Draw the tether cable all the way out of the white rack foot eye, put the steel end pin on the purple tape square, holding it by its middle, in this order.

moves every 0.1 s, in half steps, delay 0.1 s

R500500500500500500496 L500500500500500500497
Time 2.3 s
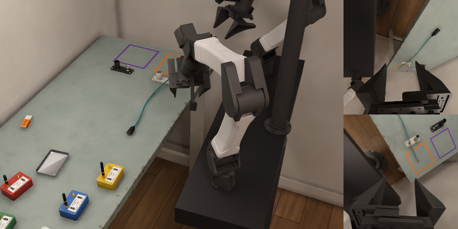C540 R543718637460591496455484588075 L510725547493585552401498488075

R496502501503490500500 L497502510500504500500
R491506502506474501493 L489506526498508501490
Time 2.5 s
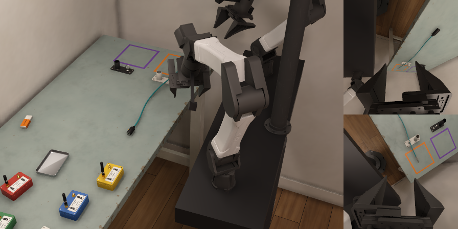C540 R543718637460591496455484588071 L510726547493585552401498488072

R482510503512450503500 L480510550498516504500
R475516507519426505491 L472514572499522506492
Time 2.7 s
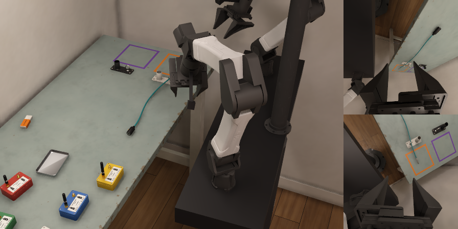C540 R542719637459591495448482584064 L509726550494586551400498491065

R466522508523404507500 L462520589500530507500
R463526508526390511491 L459528601499534508492
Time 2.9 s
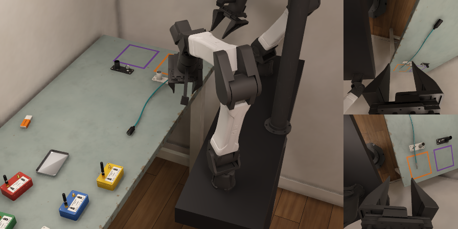C540 R539720638461592491428476566055 L506728557496586551400496499057

R462530509526384515500 L457534608499536508500
R463532508526380518490 L455538612499536508492
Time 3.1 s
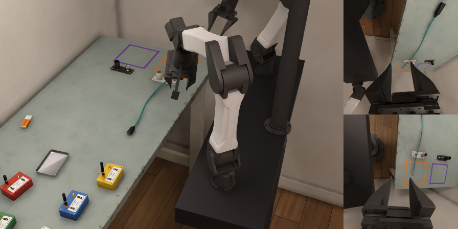C540 R536723639463591484411470534046 L502730566499586551401493510049

R465534507526380521500 L456540611500538507500
R466534508523382523494 L455544609500536507495
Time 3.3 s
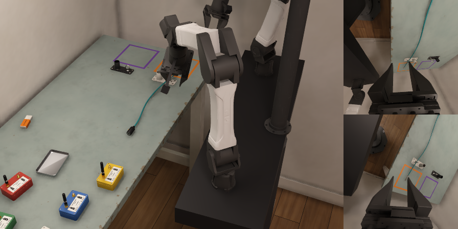C540 R533726640464591480407464505036 L499733574502586550402491518041

R466534508521384527500 L457548605500536507500
R466534508520382530500 L459556601500536507500
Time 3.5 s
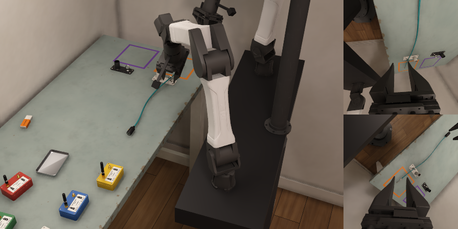C540 R529730641468590472418458460030 L494738586506586550406488532036

R468534507519386531500 L463560593501536504500
R468532507516392531500 L468564587501534504500
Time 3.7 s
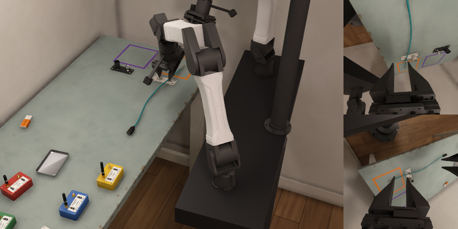C540 R526733641470590467444455430030 L490743596509586550410486542036

R471528505512406529500 L474562572501530504500
R475524504508422524500 L478558554501526504500
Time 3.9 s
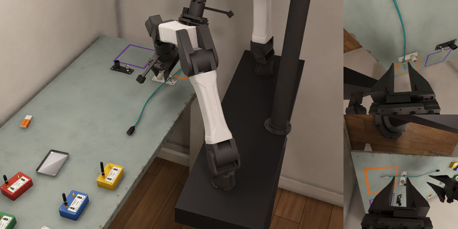C540 R523736642474589462474456414030 L487748604513586549416484551036

R482518503506440518500 L483548538501520502500
R487514502504458515500 L489538526500514500500
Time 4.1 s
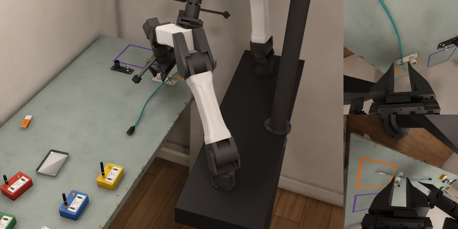C540 R521738643477588459499457410030 L485753609516586548420482557036

R493508500502474509500 L495524514500508500500
L499514506
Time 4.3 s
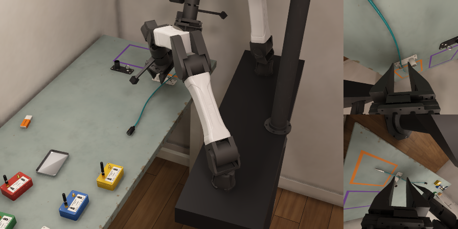C540 R520739643479588457511459410030 L484756611517586548422482560036

hold
R499500498498498501500
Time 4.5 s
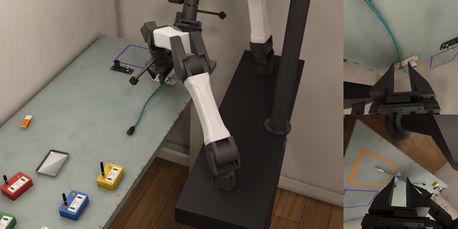C540 R520740643479588457514459410030 L484757611517586548423482561036

hold
L500502503500502500494
L502508506502502499500
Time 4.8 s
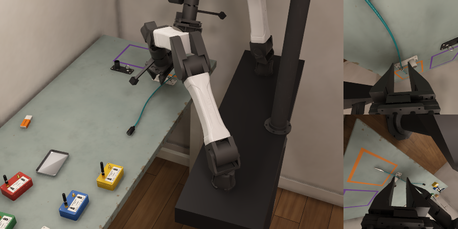C540 R520740643479588457515459410030 L484757611517586548423482561036

L507518510503500498491
L511528514505500496500
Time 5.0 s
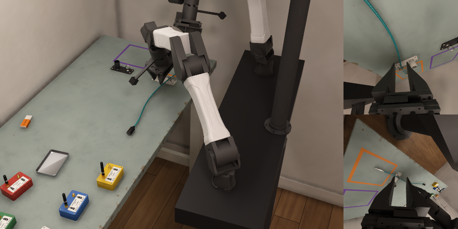C540 R520740643479588457515459410030 L484758612518586548423482561023

L510540517505498496497
L508542517505498496500
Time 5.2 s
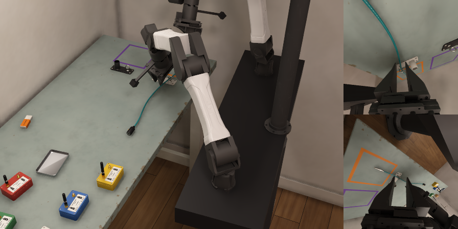C540 R520740643479588457515459410030 L485760613518585549423482561023

L504540512
L500528507
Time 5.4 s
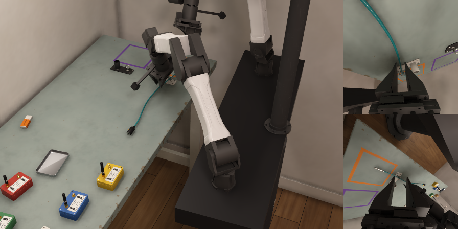C540 R520740643479588457515459410030 L485763614519584550422481560020

hold
hold
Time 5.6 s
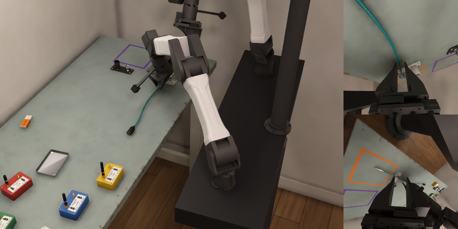C540 R520740643479588457515459410030 L485766615519584551422481560020

L503504500502500499480
hold
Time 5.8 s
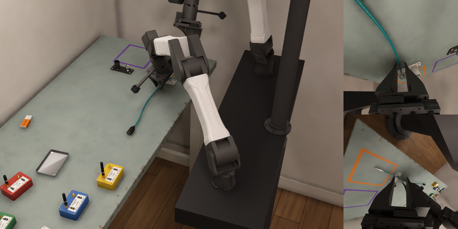C540 R520740643479588457515459410030 L485767615518584551422481560019

hold
hold
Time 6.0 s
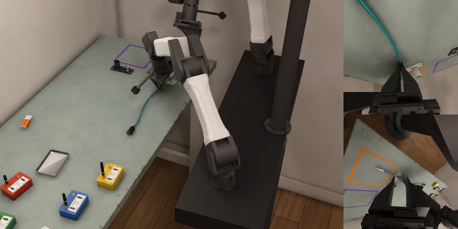C540 R520740643479588457515459410030 L485767615519584551422481560003

hold
hold
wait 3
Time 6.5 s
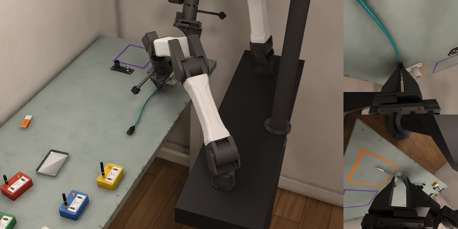C540 R520740643479588457515459410030 L485767615519584551422481560003

hold
R484502485502488506500 L489490488
R464506469506476511500 L472480473
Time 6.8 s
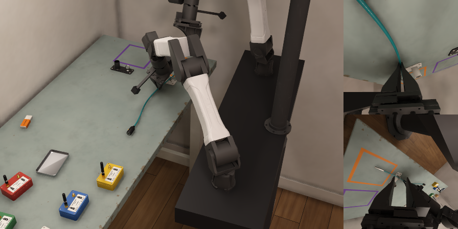C540 R520740643479588457515459410030 L485767615519584551422481560003

R441512449512460519500 L455466451
R426516436514448525500 L442458434
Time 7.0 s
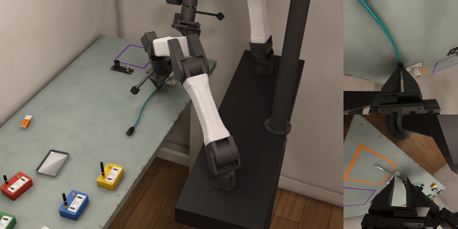C540 R517740641479588457522461411030 L483766613519584551422481559003

R418524429516440528500 L443462425
R417530427517438530500 L452472423
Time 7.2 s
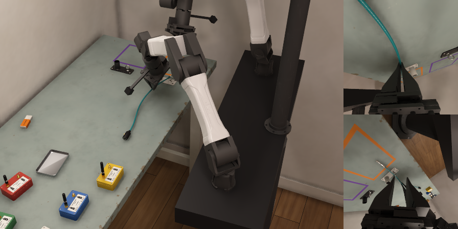C540 R510741635479588457538467414030 L478763607519584551422481559003

R418538429516438531500 L462486421
R421544432515438529500 L470498417
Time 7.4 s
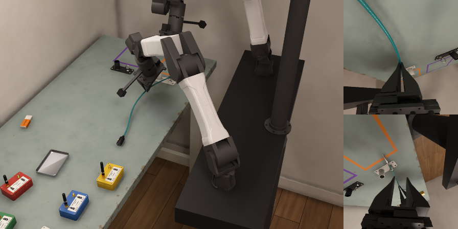C540 R503744628479588458557476422030 L473760600519584551422481559003

R431554439513442528500 L474516419
R443556448511448527500 L477528427
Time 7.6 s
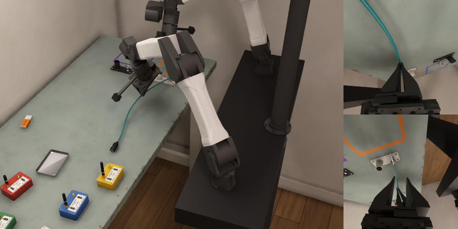C540 R495748622479588458573486434030 L470760592519584551422482559003

R462550463509460521500 L481532442
R479540479505472514500 L485528456
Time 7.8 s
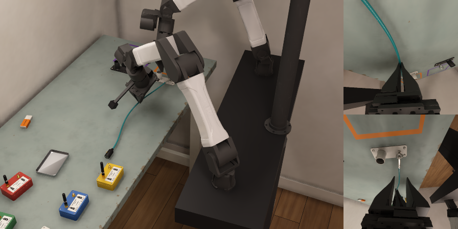C540 R489753616478588457585495447030 L468763585519584550422482559003

R490524490 L490518477
R496512495 L496506491
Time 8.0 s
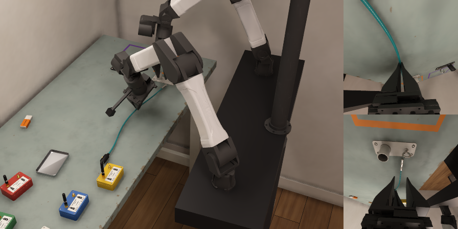C540 R487757614478587457589500455030 L467766580519584550422482559003

hold
hold
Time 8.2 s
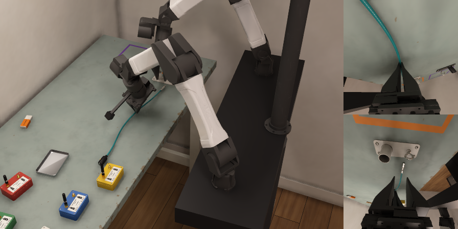C540 R486758613478587456590501457030 L466767579519584550421482559003

R503518498500502503494
R506532495498504507490
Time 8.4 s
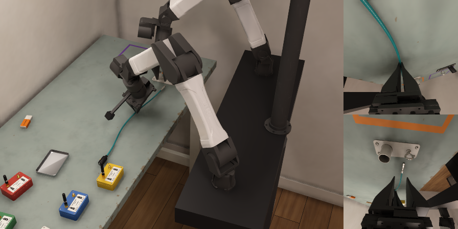C540 R486758613478587456590501457030 L466767579519584550421482559003

R506538495
R504532495496504505500
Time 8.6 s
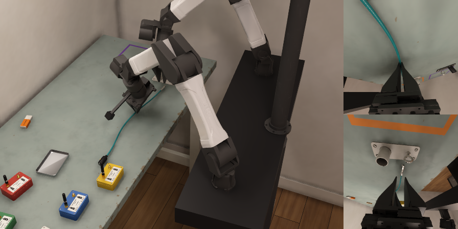C540 R487761613477587456590502456020 L466767579519584550421482559003

R501530494
R502530496
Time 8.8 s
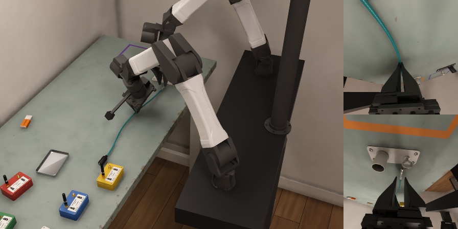C540 R487764613475586456589504455020 L466767579519584550421482559003

hold
R500508497500500500497
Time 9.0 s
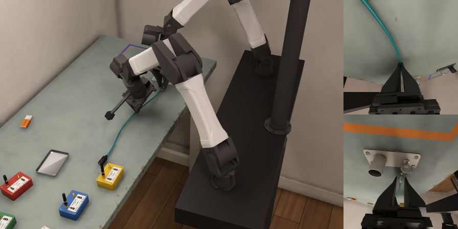C540 R488767613474586456589504455020 L466767579519584550421482559003

R500506497500500500480
hold
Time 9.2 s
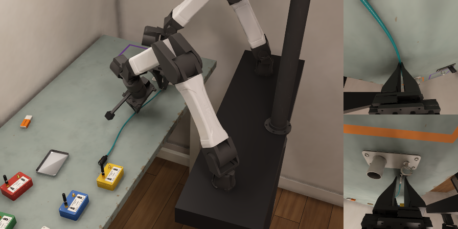C540 R488767613474586456589504455018 L466767579519584550421482559003

hold
hold
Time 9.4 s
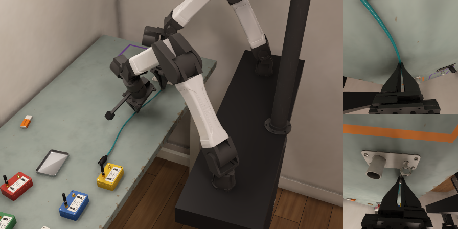C540 R488767612474586456589504455006 L466767579519584550421482559003

L501496504503502500529
hold
hold
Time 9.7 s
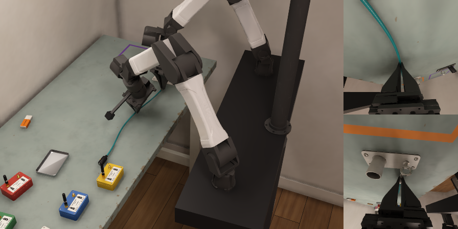C540 R488767612474586456589504455006 L466767579519584550421482559011

hold
hold
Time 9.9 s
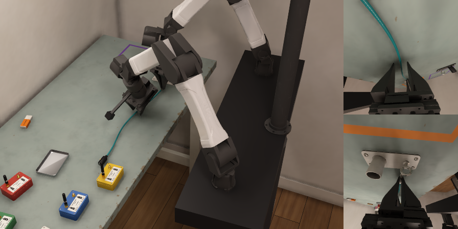C540 R488767612474586456589504455006 L466767579519584550421482559032

hold
R500502500 L500494503501502502510
R497490500 L501476502
R496476501 L504456495500500500519
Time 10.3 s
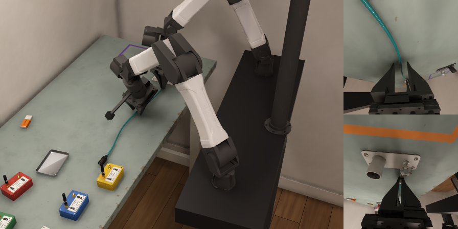C540 R488767612474586456589504455006 L466767579519584551422482560041

R490458503 L512428483
R482448506 L523410470500502500510
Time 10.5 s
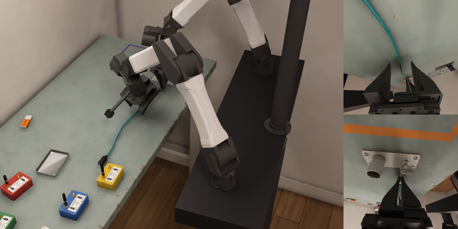C540 R488766613474586456589503455006 L466764578519584551422482559060

R468446511 L533402457
R459450516 L540412450500502500505
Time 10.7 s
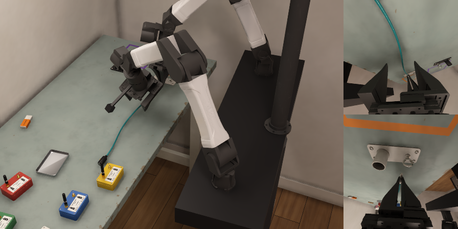C540 R486761613474586456589504454006 L468756576519584551422481559070

R460460517 L537430452
R470470513 L529450463
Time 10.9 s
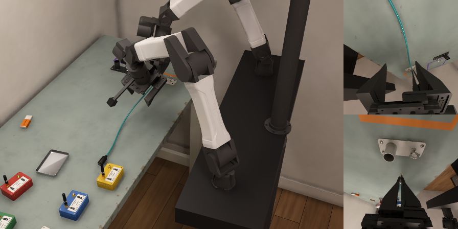C540 R483756615474586456589504454006 L471747572519584551422481560075

R483484508 L519470478
hold
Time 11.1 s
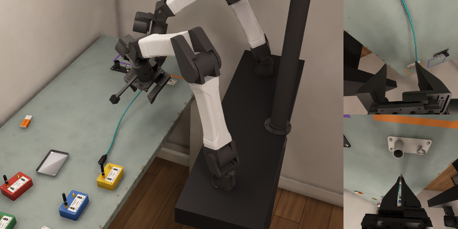C540 R480753616474586457589504454006 L474742568519584551422481560075

R497498500
hold
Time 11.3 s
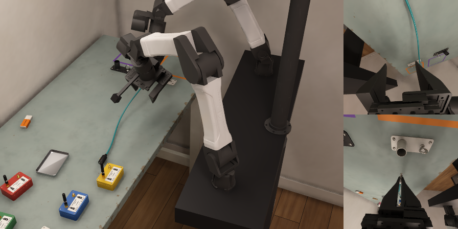C540 R479753617474586457589504454006 L475741567519584551422481560075

R498500501
R489500516500494503500
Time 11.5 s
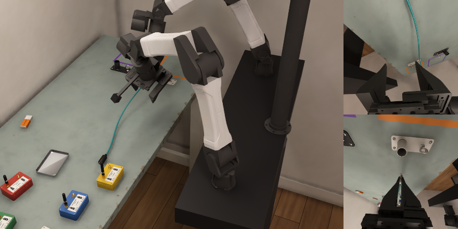C540 R478753617474586457589504454006 L475740567519584551422481560075

R477498533499490506500
R459496559502482509500
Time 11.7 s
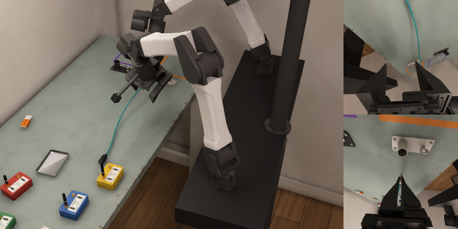C540 R478753618474586456589505455006 L475740567519584551422481560075

R448496580504478512500
R445498597505474514500
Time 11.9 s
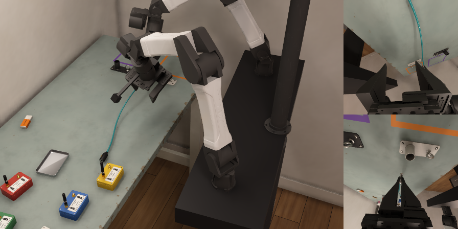C540 R476752621473586456591507458006 L475740567519584551422481560075

R454502605504474515500
R467508613502476513500
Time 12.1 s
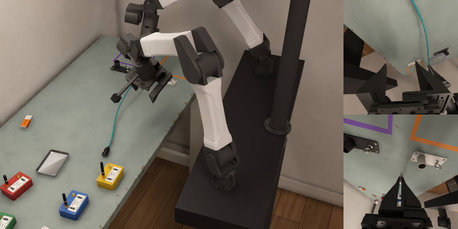C540 R469752632473585456594513467006 L475740567519584551422481560075

R481514617503478510500
R490520613502480509500
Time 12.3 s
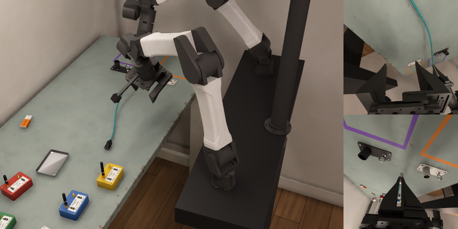C540 R466752642472585455595518475006 L475740567519584551422481560075

R497528605502484509500
R500540586501490504500
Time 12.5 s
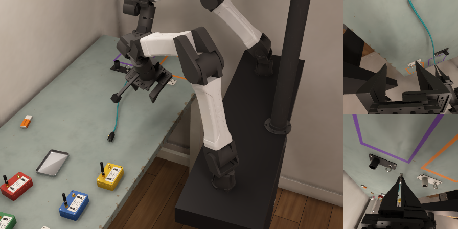C540 R464754653473585454596521482006 L475740567519584551422481560075

R501548567
R501546544497498500500
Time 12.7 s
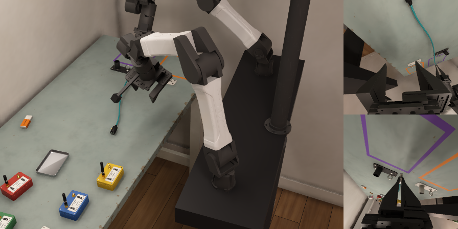C540 R464757662473584454596523486006 L475740567519584551422481560075

R501540527
R499534516
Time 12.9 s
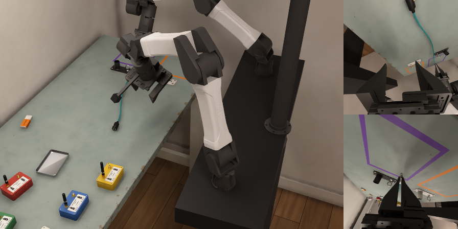C540 R464762667473584454596523486006 L475740567519584551422481560075

R499530508
hold
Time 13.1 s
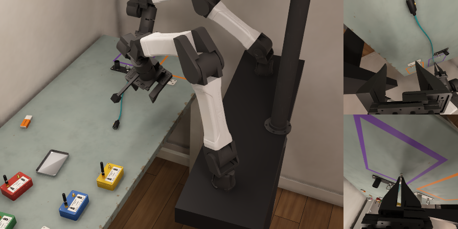C540 R464765669473584453596523486006 L475740567519584551422481560075

R497508500
R497502500
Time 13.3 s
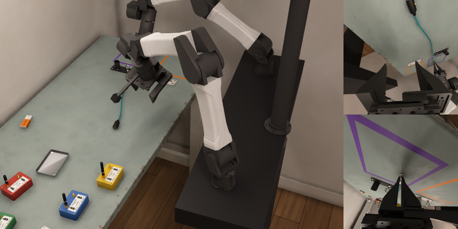C540 R464767669474584453596522486006 L475740567519584551422481560075

hold
R497502500498500501511
hold
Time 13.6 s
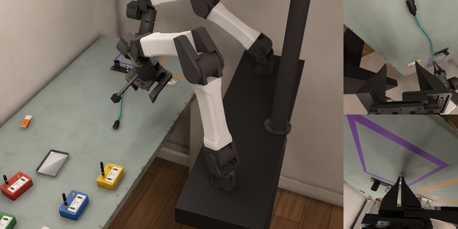C540 R464767669473584453596523486006 L475740567519584551422481560075

hold
hold
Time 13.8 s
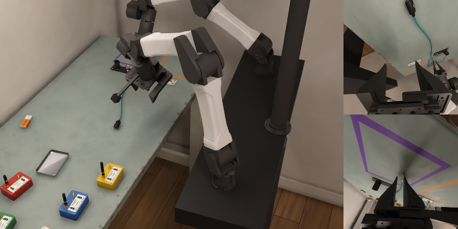C540 R464767669473584453596524486017 L475740567519584551422481560075

hold
hold
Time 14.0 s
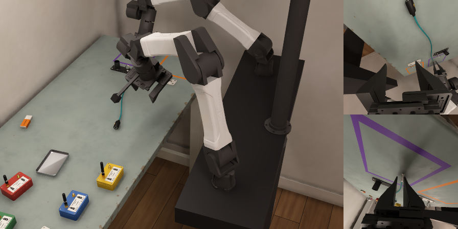C540 R464767669472584453596524486017 L475740567519584551422481560075

R504502499499500498506
R507488502
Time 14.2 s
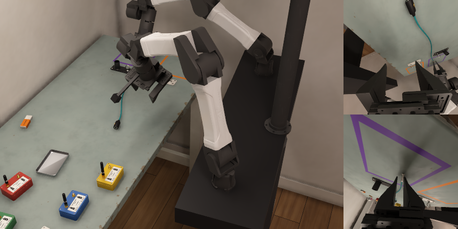C540 R464767669472584453596524486017 L475740567519584551422481560075

R515472506499500496512
R522450506499502496500
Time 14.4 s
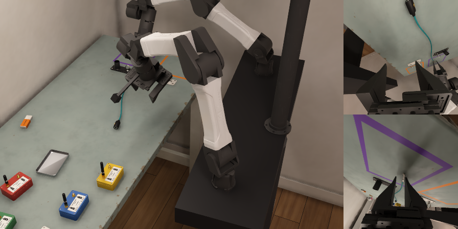C540 R464766670472584453596524486023 L475740567519584551422481560075

R528434501500504497518
R545424486501510494500
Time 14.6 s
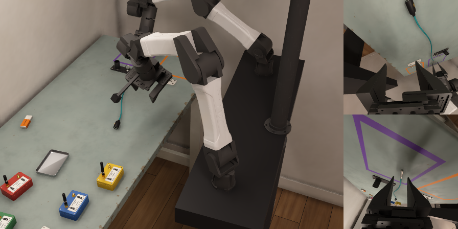C540 R465764670473584453596523486035 L475740567519584551422481560075

R558422474500514490515
R566424468499518488500
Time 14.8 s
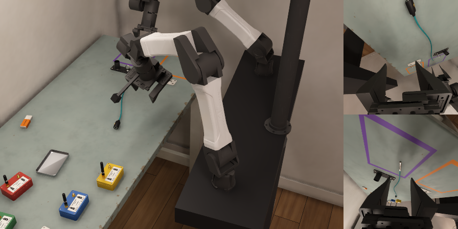C540 R469756669473584453596521483053 L475740567519584551422481560075

R560430467499518488507
R551448471500514490500
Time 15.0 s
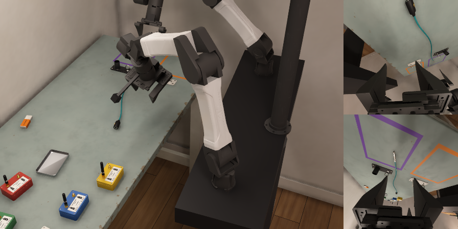C540 R473750667474585454596518479068 L475740567519584551422481560075

R537462479500510493500
R523480490
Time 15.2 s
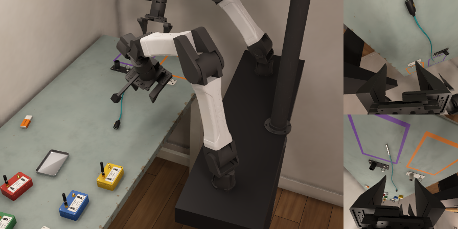C540 R480743663475585455595514473075 L475740567519584551422481560075

R510490497
hold
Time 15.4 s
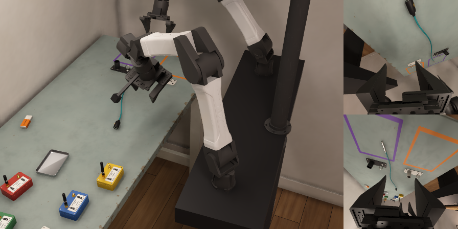C540 R482741662475586455595513471075 L475740567519584551422481560075

hold
hold
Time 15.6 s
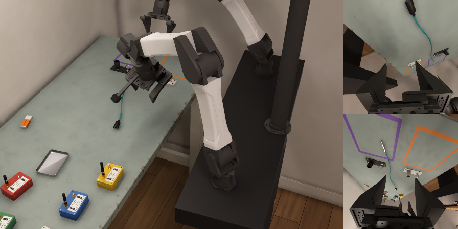C540 R482741661475586455595513471075 L475740567519584551422481560075

hold
hold
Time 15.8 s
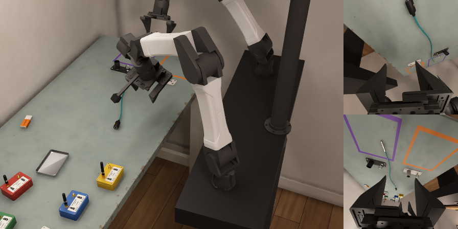C540 R482741661475586455595513471075 L475740567519584551422481560075

hold
hold
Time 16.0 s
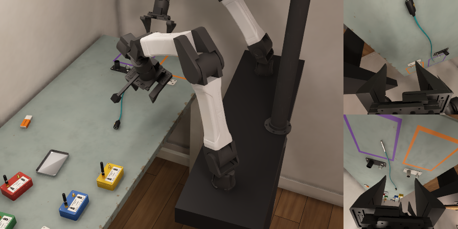C540 R482741661475586455595513471075 L475740567519584551422481560075

hold
hold
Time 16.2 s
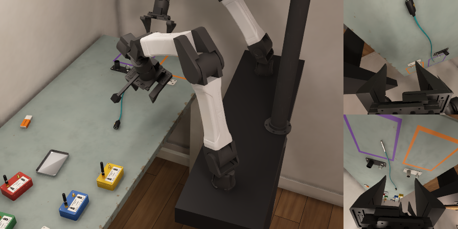C540 R482741661475586455595513471075 L475740567519584551422481560075

done
